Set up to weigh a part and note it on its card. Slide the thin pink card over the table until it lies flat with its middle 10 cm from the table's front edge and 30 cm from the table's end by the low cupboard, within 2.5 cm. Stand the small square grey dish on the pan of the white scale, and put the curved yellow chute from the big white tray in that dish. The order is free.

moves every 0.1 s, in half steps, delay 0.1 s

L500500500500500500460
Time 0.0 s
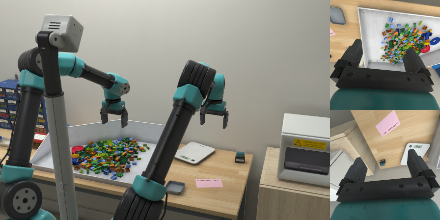C521 R558662631500600500409500540094 L446661635501600500409501541094

L494504506500496500460
L484512516501492502460
L466526531499482504460
L448540550499470504460
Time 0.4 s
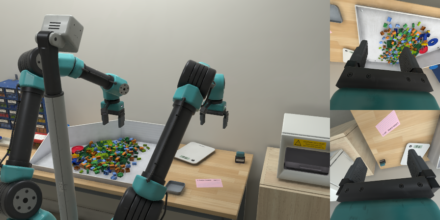C521 R558662631500600500409500540094 L443662637500600500407500537068

L430550567501460504460
L422556574502456506460
L420558575503454508460
L420560575503454508463
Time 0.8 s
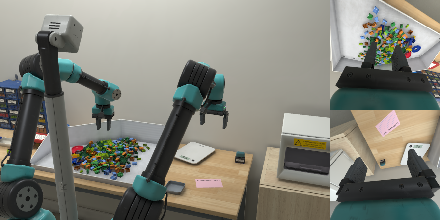C521 R558662631500600500409500540094 L428674652496600500400496507032

L419558577503454508500
L417560578505454507500
L419560577505454509500
L419560577505454509500
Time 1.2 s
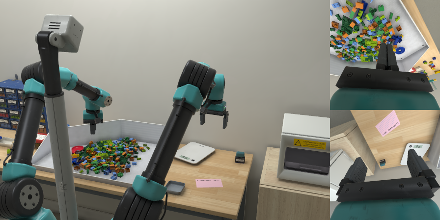C521 R558662631500600500409500540094 L410687669491600499404491472000

L419560577507454508500
L421558577507456508500
L419562577507456508500
L422562574509458507500
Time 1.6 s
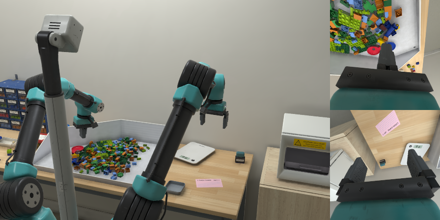C521 R558662631500600500409500540094 L393700686485599499421487441000

L432568566508464506500
L450574551506476504500
L468568535503488503500
L484548521
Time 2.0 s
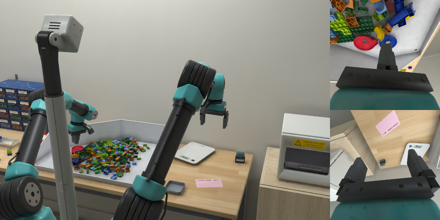C521 R558662631500600500409500540094 L379715699482598499437488423000

L493526511
L499510503500500500500
hold
hold
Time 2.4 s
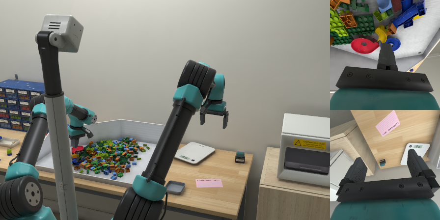C521 R558662631500600500409500540094 L378720701482598499438488423000

L500504513508500497500
L500512530518502491500
L498522549529504486500
L497528563538504480500
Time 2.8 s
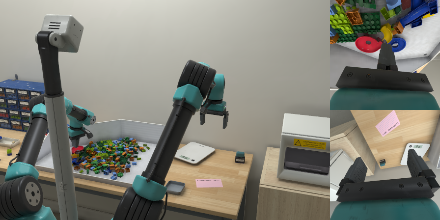C521 R558662631500600500409500540094 L378722705486599509437498423000

L495534563538504480500
L496536554533504484500
L497538535520502491500
L498536518
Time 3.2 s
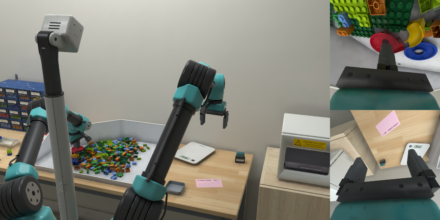C521 R558662631500600500409500540094 L377729718499595533436524427000

L489524517
L479512520
L474504522
L476502523
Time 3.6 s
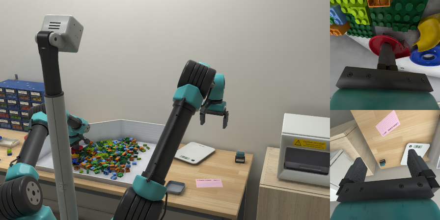C521 R558662631500600500409500540094 L374733722499594534436526427000

L478502523
L481502517
L489502510
hold
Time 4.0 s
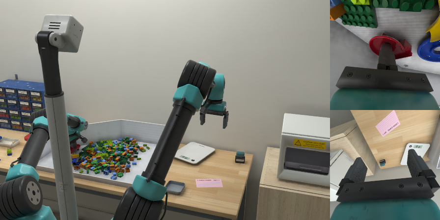C521 R558662631500600500409500540094 L369733726499594534436526427000

hold
hold
L499490498
L501476497500500500534
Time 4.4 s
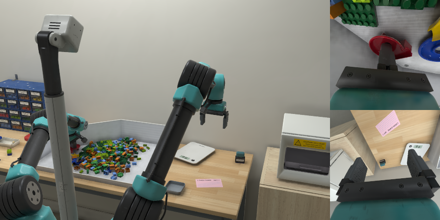C521 R558662631500600500409500540094 L369733726499594534436526427000

L505462485494500502500
L511458471487500507500
L518468449479498512500
L525486432469496515500
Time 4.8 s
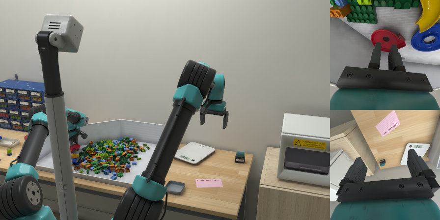C521 R558662631500600500409500540094 L371726722496596528436519426025

L525496426466496516500
L524498430467498516500
L519498447477498512500
L511498464484498508500
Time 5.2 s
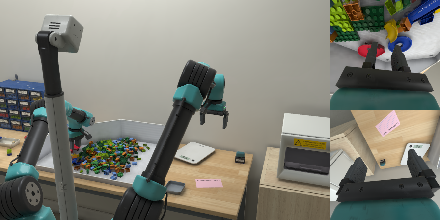C521 R558662631500600500409500540094 L376725706484599505436494423034

L505498483
L502502495496500501500
hold
hold
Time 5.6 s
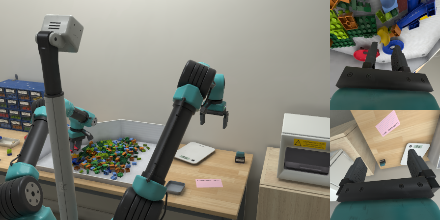C521 R558662631500600500409500540094 L377724703481598500437488423034

L490508508500502500500
L481520513500504500500
L481530511
L486534507500502500500
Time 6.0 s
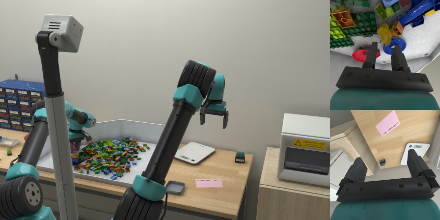C521 R558662631500600500409500540094 L375727705481598500436488424034

L491532505
L494528502
L496522499
L496514499
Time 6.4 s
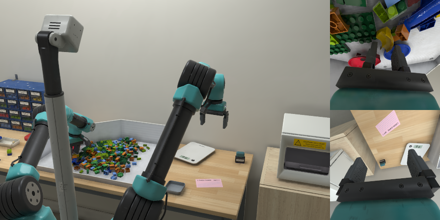C521 R558662631500600500409500540094 L373734706481598500436488425034

L498508501
hold
hold
hold
L500500500500500500497
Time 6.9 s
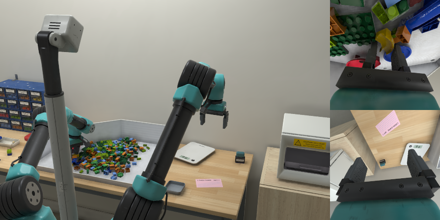C521 R558662631500600500409500540094 L372735706481598500436488425034

L500500500500500500496
L500500500500500500497
hold
L500500500500500500497
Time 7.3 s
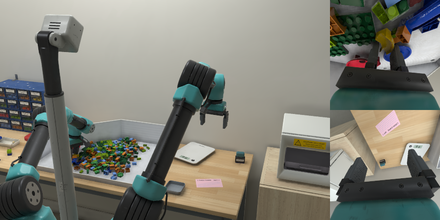C521 R558662631500600500409500540094 L372735706481598500436488425028

hold
L500500500500500500497
hold
L500494500
L500484500
L502470499
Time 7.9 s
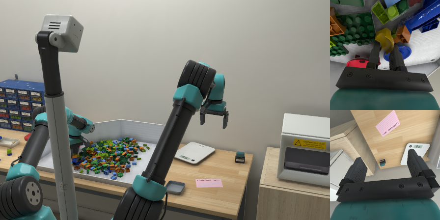C521 R558662631500600500409500540094 L372735706481598500436488425025

L500458500
L500454500
L500458500
L500470500
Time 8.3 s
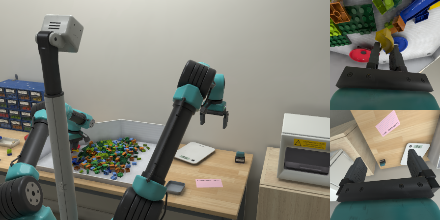C521 R558662631500600500409500540094 L372727706481598500435488425025

L500488500
L500498500
hold
hold
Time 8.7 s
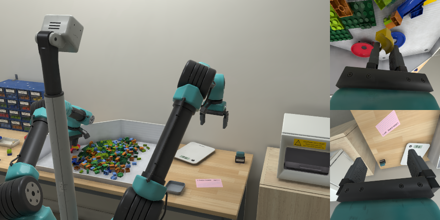C521 R558662631500600500409500540094 L372723706481598500435488425025

L509490495
L523476488500502500500
L544458476503504501500
L563448463503506501500
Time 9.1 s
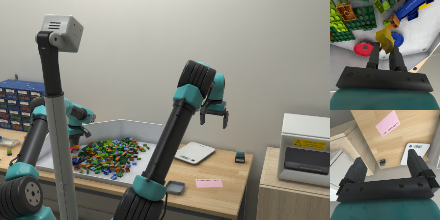C521 R558662631500600500409500540094 L376719704481598500435488425025

L583448452501508502500
L594458443501508504500
L601476439503510503500
R499498498 L603490438501510502500
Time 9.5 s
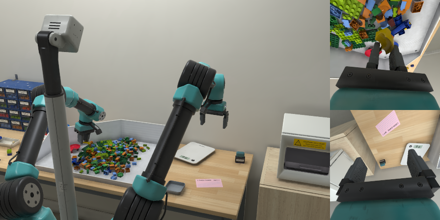C521 R558662631500600500409500540094 L395709692479598504431488429025

R499488492 L605498437501508502500
R496476482 L605500437503510503500
R495464474 L607500437501510504500
R494458470 L608500439501510502500
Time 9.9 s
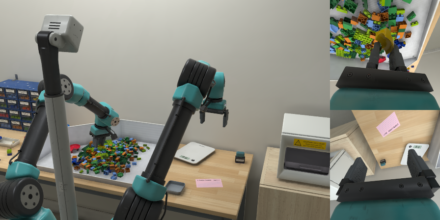C521 R558658628500600500409500540094 L418709678477597507426487434025

R493456468 L605500437501510502500
R495456468 L605500437501508504500
R496462472 L607500437501508504500
R496472478 L607500437501510504500
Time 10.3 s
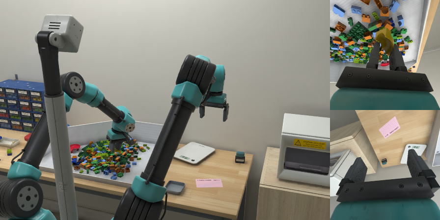C521 R557649621500600500409500540094 L441709664475596510422486439025

R498484488 L603500438503510503500
L605500437501510504500
L605500437501510504500
L605500437501508502500
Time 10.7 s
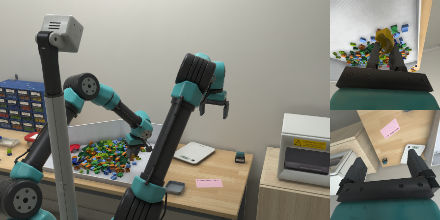C521 R556646619500600500409500540094 L465709650473595513418484445025

L605500437501508502500
L605500437501510504500
L603504438501510504500
L600510441501508504500
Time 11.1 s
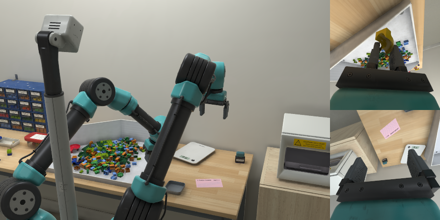C521 R556646619500600500409500540094 L488709636471594516415483451025

L596518443501508504500
L588526448501508504500
L579534453501506504500
L570538458501506502500
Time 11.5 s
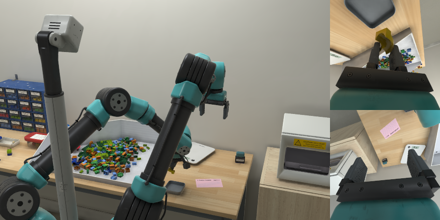C521 R556646619500600500409500540094 L508713623469593519412480456025

L551532469
L533522480500504500500
L514510493
hold
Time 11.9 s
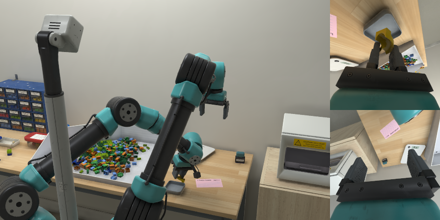C521 R556646619500600500408500540094 L518719618469593520411480459025

L500500500500500500500
hold
L498502501
L489508506
L481516511
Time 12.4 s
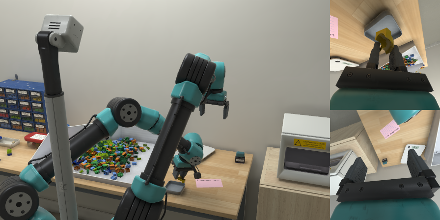C521 R556646619500600500409500540094 L518720618469593520411480459025

L470524517498502501500
L464530519498504501500
L466536518
L474538511
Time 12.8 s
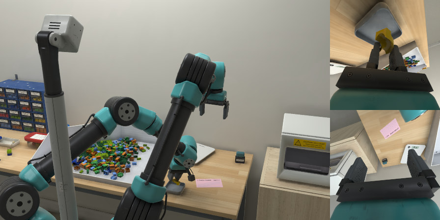C521 R556646619500600500408500540094 L511725621469593520411479460025

L486538507
L496534501
L498526501
L500516500
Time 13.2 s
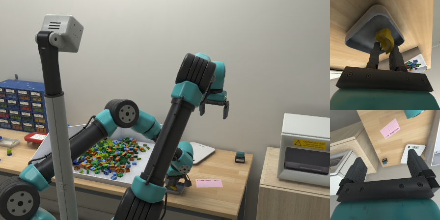C521 R556646619500600500409500540094 L509733623469593520411479460025

hold
L500502500500502500500
hold
hold
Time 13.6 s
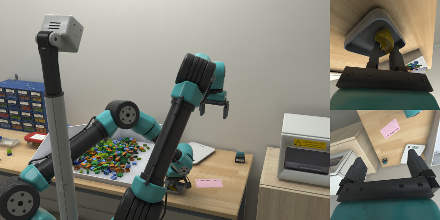C521 R556646619500600500409500540094 L509735623469593520410479461025

L500500500500500500509
hold
hold
hold
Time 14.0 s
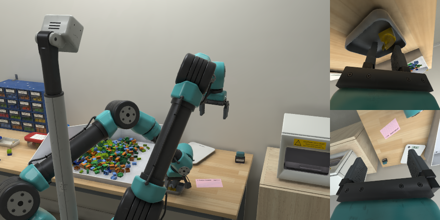C521 R556646619500600500409500540094 L509735623469593520410479461034

L500494500
L500480500
L500458500
L500434500
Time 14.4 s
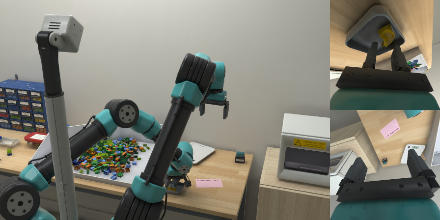C521 R556646619500600500409500540094 L509732623469593520410479461034

L488418502500498500540
L468406507499498498540
R495506498502500499460 L438420509496496495540
R488518496504500499460 L408448516495496493540
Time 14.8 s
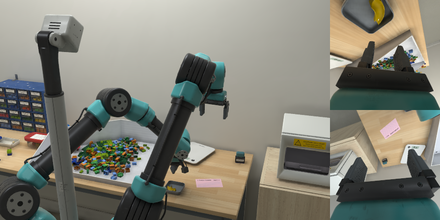C521 R556646619500600500409500540094 L504713623471593520410480460050

R476540493508500497460 L388472518497494491540
R462568488511498496460 L381480519497494491500
R451588481514498493460 L383480518495494491500
R446598479516498492460 L385482517495494491500
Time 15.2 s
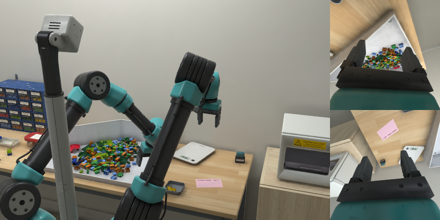C521 R550657617502600506408500540061 L479707627476596516411485457086

R441600478519498493466 L383480518495494491500
R441604478519498493500 L384480520495494491500
R448590480517498494500 L400482516497494492500
R459570485513498495500 L424488512498496494500
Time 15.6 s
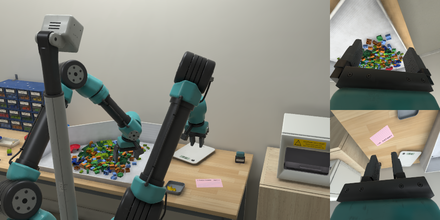C521 R537680612508598520408500538025 L454702632483598511412490453094

R471552489509498497500 L443490507497498497500
R473548490509498497500 L446490509497498497500
R473548490509500497500 L448490508499498496500
R475548490508500497500 L448492508499496496500
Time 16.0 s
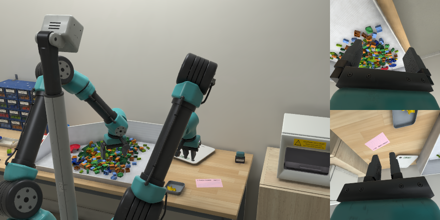C521 R530692609511596527407500537022 L441700634486599509413492452094

R475546490508498497500 L448492508497496497500
R476544492509498497500 L450492509497498497500
R476546492509500497500 L450492509499498496500
R478558497508500497500 L434488511498496494500
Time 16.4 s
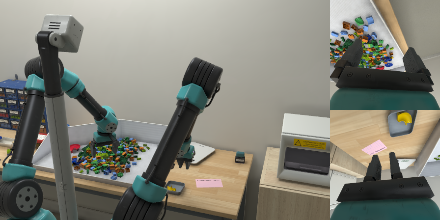C521 R524702607513593533407500537022 L429698636489599507413494450094

R480576505508498497500 L409484513495494493500
R489576510506498498500 L392482517495494491500
R498554511 L386480519495494491500
R501530510502500499500 L388480518495494491500
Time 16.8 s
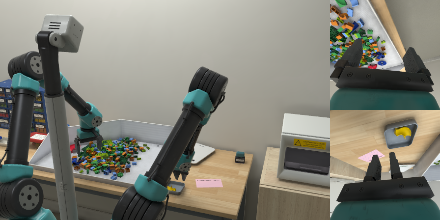C521 R521717608515592537407500536022 L409695639495600504415498447094

L397482515495496493500
L417486512496496495500
L444490509497496497500
R500500500 L472494506
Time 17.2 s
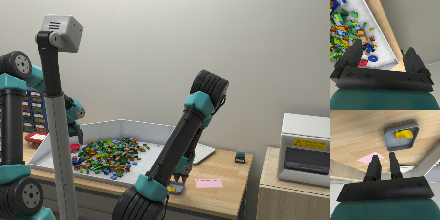C521 R521719609515591538407500536022 L388691642500600501417501444094

L490498501
hold
hold
R500516506 L500500500
R503534514500498500500
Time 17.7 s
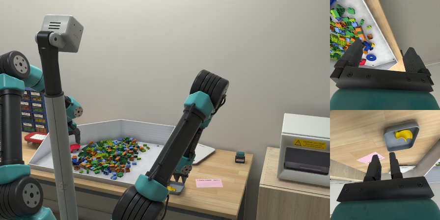C521 R521719609515591538407500536022 L386691642500600500417500444094

R505550520
R505554520501498502500
R505550520
R506540517
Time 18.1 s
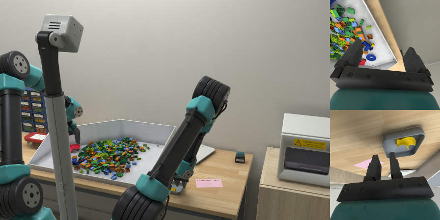C521 R522729613514591538406500535022 L386691642500600500417500444094

R505532513
R503522509
R501512504
hold
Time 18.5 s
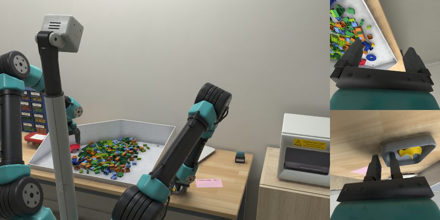C521 R523736616514591538406500535022 L386691642500600500417500444094

hold
R500498500500500500496
hold
R500500500500500500496
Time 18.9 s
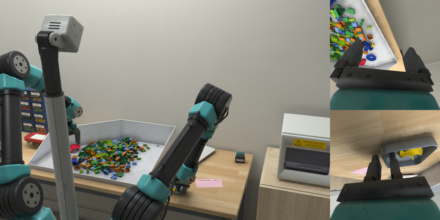C521 R523736616514591538406500535019 L386691642500600500417500444094

R500500500500500500496
hold
R500500500500500500496
hold
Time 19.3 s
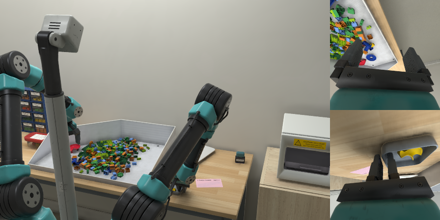C521 R523736616514591538406500535011 L386691642500600500417500444094

R500500500500500500497
hold
R500500500500500500497
hold
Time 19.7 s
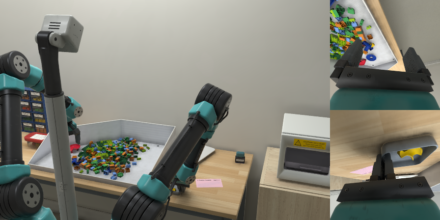C521 R523736616514591538406500535003 L386691642500600500417500444094

hold
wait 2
R500490500500500500505
R500476500
R500454500
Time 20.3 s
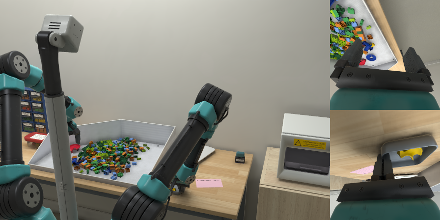C521 R523735616514591538406500535002 L386691642500600500417500444094

R500440506
R509438531500504500500
R519450559500508500500
R524472579500508500500
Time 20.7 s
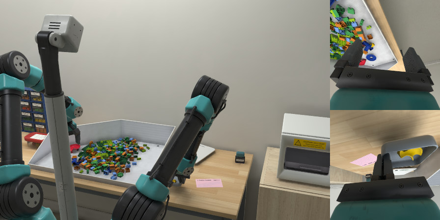C521 R524724619514591538407500536002 L386691642500600500417500444094

R528488592499510498500
R530498596499512498500
R530498596500512500500
R532498597500512500500
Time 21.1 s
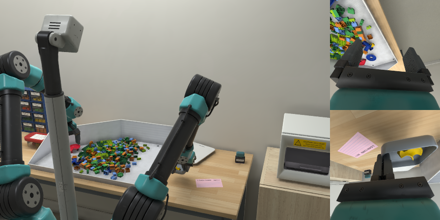C521 R530720638517592536410500543002 L386691642500600501417500444094

R530498596500510500500
R530498596499510498500
R531498595501512497500
R531498595501512497500
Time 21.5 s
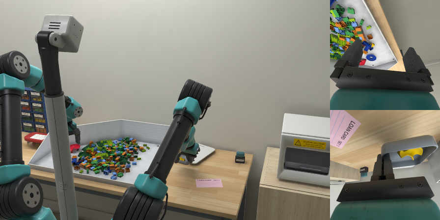C521 R536720659519592534413500550002 L386691642500600501417500444094

R532498597501512497500
R533498599499512498500
R531498593499512498500
R528500586502510499500
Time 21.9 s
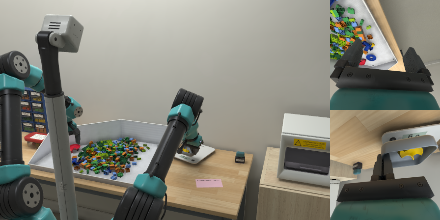C521 R543719680523592533418500557002 L386691642500600501417500444094

R527500577501510497500
R525504570501508497500
R517510555499506498500
R517516547500506500500
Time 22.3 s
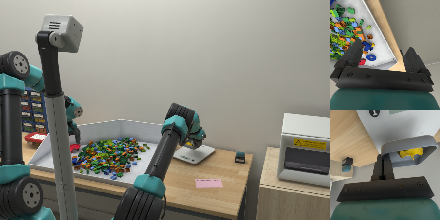C521 R549719697525592531422500563002 L386691642500600501417500444094

R511520532
R507526514501504497500
R503518503501502497500
R500510500500500500500
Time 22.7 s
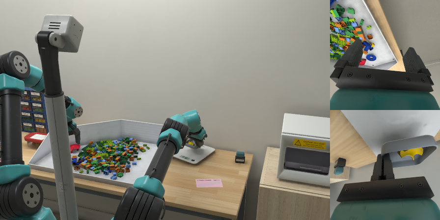C521 R551723705527591531424500565002 L386691642500600501417500444094

hold
hold
R500502500
R500510500
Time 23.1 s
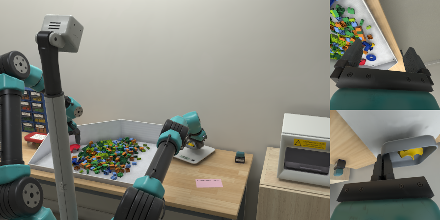C521 R551724705526591531424500565002 L386691642500600500417500444094

R500520500
R500528500
R501530502
R501526502
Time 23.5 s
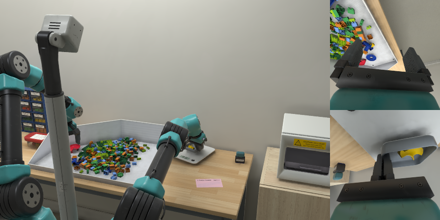C521 R551729705527591531424500565002 L386691642500600500417500444094

R500518500500500500518
hold
hold
R500500500
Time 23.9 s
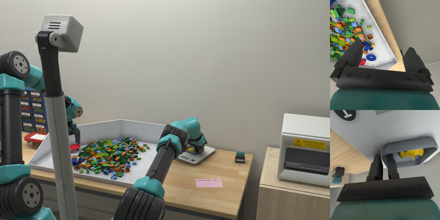C521 R551732705527591531424500565019 L386691642500600500417500444094

hold
hold
R496488495
R492470490
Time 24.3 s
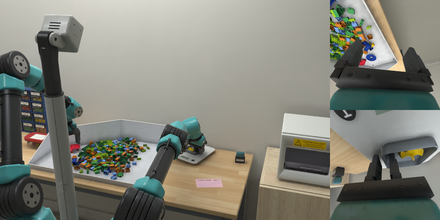C521 R551732705527591531424500565020 L386691642500600500417500444094

R484446480
R482436468498500501496
R489448445496500501500
R496472423494500500496
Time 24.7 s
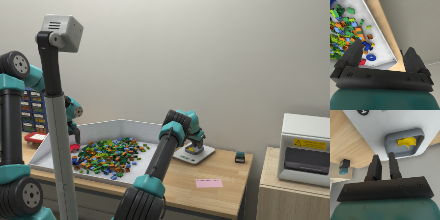C521 R548721699527592530424500565016 L386691642500600500417500444094

R503484406492502501496
R508492391488502502500
R510498380488502502496
R510500373487502500497
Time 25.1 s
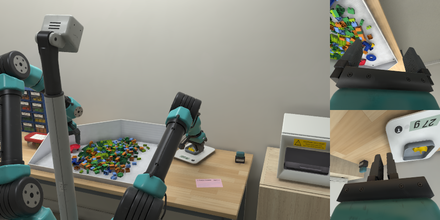C521 R549717677527593524425505566011 L386691642500600500417500444094

R510500371485502501500
R512498371486502503497
R512504379488502502500
R510518390487502500500
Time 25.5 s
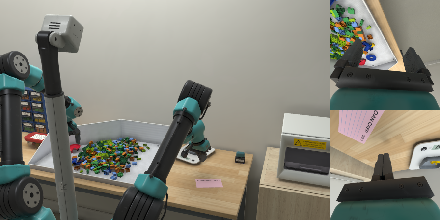C521 R551717649526595515426510566000 L386691642500600500417500444094

R507530417490500501500
R504534456
R504530486
R500518500
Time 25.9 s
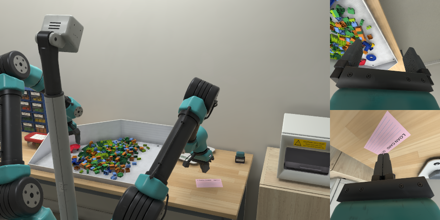C521 R552723634526596510426513566000 L386691642500600500417500444094

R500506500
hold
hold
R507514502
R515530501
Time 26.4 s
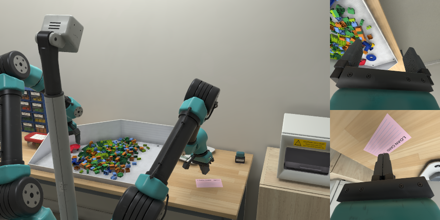C521 R552724634526596510426513566000 L386691642500600500417500444094

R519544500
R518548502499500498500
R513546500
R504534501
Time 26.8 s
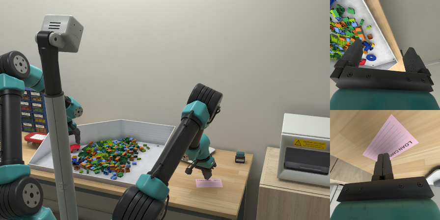C521 R555733634526596509426514566000 L386691642500600500417500444094

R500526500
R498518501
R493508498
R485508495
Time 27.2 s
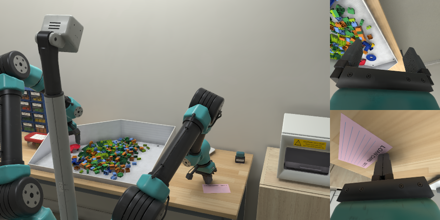C521 R556738634526596509426514566000 L386691642500600500417500444094

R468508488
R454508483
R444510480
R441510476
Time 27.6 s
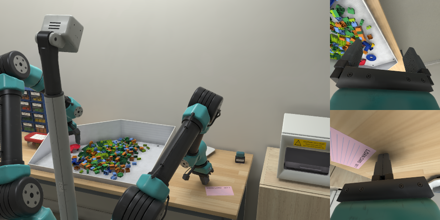C521 R551738633527596510426514566000 L386691642500600500417500444094

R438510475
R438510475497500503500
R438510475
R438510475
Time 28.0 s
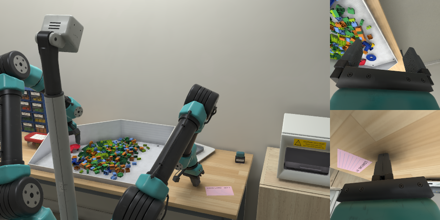C521 R539738629527596510426514566000 L386691642500600500417500444094

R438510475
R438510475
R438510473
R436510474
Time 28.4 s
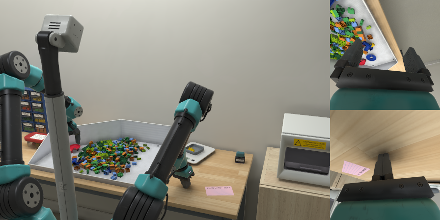C521 R528738625527596510427514566000 L386691642500600500417500444094

R443510476
R448510478
R459510480
R469510485
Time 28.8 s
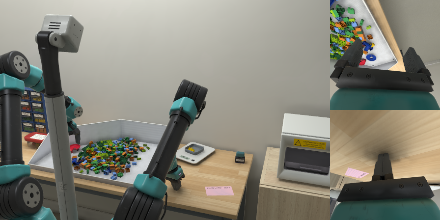C521 R516738621527596510427514566000 L386691642500600500417500444094

hold
hold
hold
R494496494
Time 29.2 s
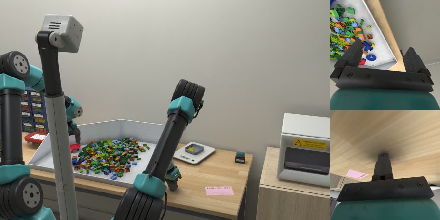C521 R513738620527596510427514566000 L386691642500600500417500444094

R495480493
R509454497
R525438498
R554444498498500501500
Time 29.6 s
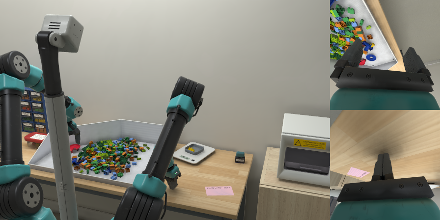C521 R514734619526596509426514566000 L386691642500600500417500444094

R582462497496500499500
R599482497493502498500
R603494498493502498500
R608498498493502498500
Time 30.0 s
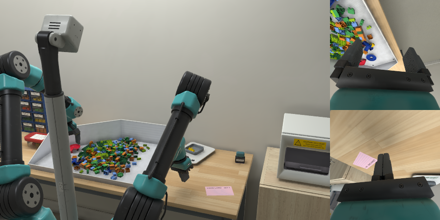C521 R529725618526596506426516566000 L386691642500600500417500444094

R608498498493500498500
R601498498493500498500
R589498498493502498500
R565498498
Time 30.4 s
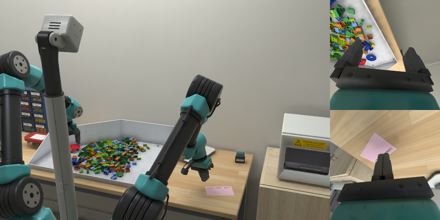C521 R552724618527596501427520565000 L386691642500600501417500444094

R538500499497500499500
R519500500
hold
hold
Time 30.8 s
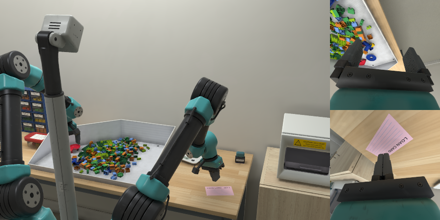C521 R562724617527596498427521565000 L386691642500600500417500444094

hold
hold
R506514500
R513530500
R516544498
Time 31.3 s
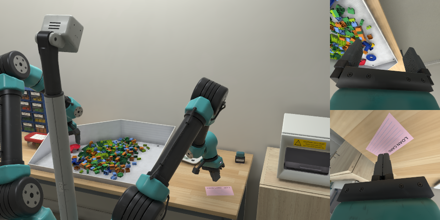C521 R563725617527596498427522565000 L386691642500600500417500444094

R518552498
R512548498
R504536499
R500526500
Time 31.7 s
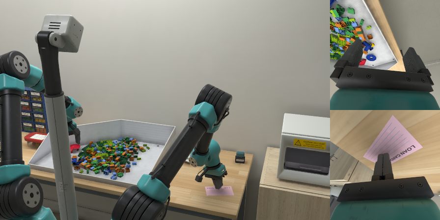C521 R566735617527596498427522565000 L386691642500600500417500444094

R500518500
R494510500
R484510502
R465510502
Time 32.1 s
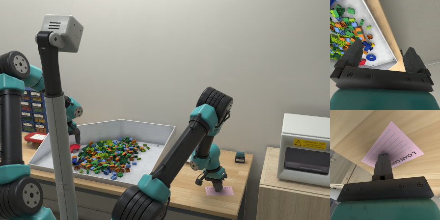C521 R566738617527596499427522565000 L386691642500600500417500444094

R448510502
R437510501
R434510500
R432510501
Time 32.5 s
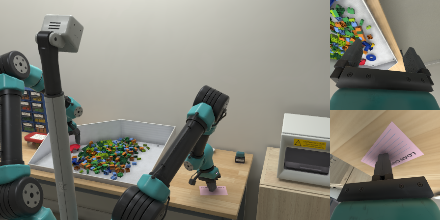C521 R557738618528596499428522565000 L386691642500600500417500444094

R434510500
R434510500
R434510500
R434510500
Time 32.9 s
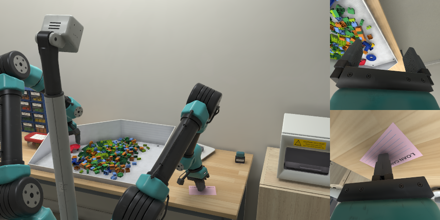C521 R544738619528596499427522565000 L386691642500600500417500444094

R432510501
R434510500
R432510501
R432510501
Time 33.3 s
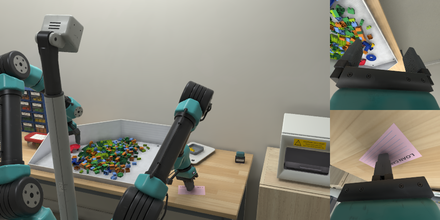C521 R531738619528596499428522565000 L386691642500600500417500444094

R434510500
R438510499
R445510500
R455510499
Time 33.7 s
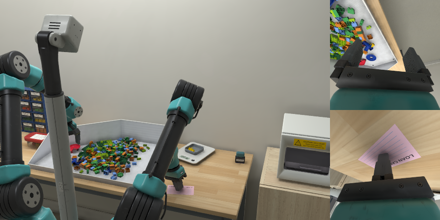C521 R519738620528596499428522565000 L386691642500600500417500444094

R470510498
R482510498
hold
hold
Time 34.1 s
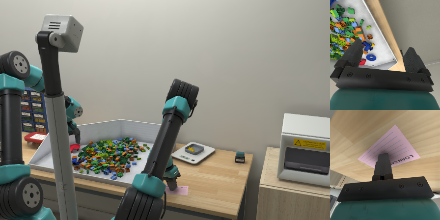C521 R513738620528596499428522565000 L386691642500600500417500444094

R492496496
R492482496501500502540
R498454501500500500540
R502430499500500500540
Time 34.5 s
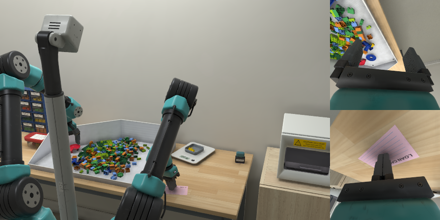C521 R512737620528596499427522565001 L386691642500600500417500444094

R511408496499500504540 L500500500
R525400491500500506540
R545406482500500513540
R567418472500500517540
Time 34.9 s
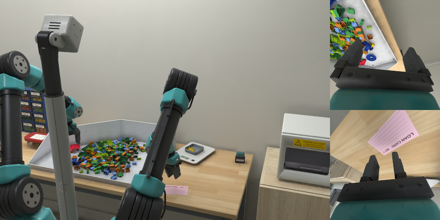C521 R514718619525597499427520565037 L386691642500600500417500444094

R580426468501500521540
R582430467501500521539
R574440470500500519500
R563448474500500517500
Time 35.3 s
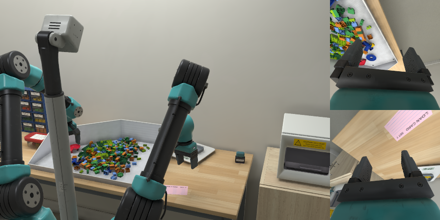C521 R530701612510599500425508565073 L386691642500600500417500444094

R545462482500500513500
R528476490498500507500
R513490495499500503500
hold
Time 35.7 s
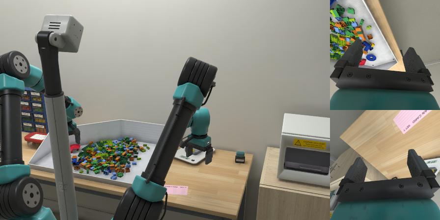C521 R541693608500600500424500565094 L386691642500600500417500444094

R500500500
hold
hold
hold
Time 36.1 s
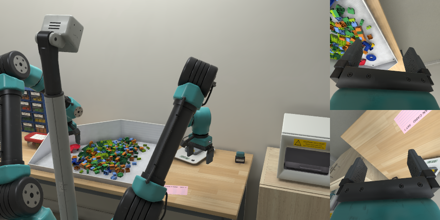C521 R541692608500600500424500565094 L386691642500600500417500444094

hold
hold
hold
hold
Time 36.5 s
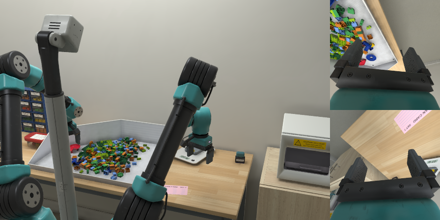C521 R541692608500600500424500565094 L386691642500600500417500444094

done
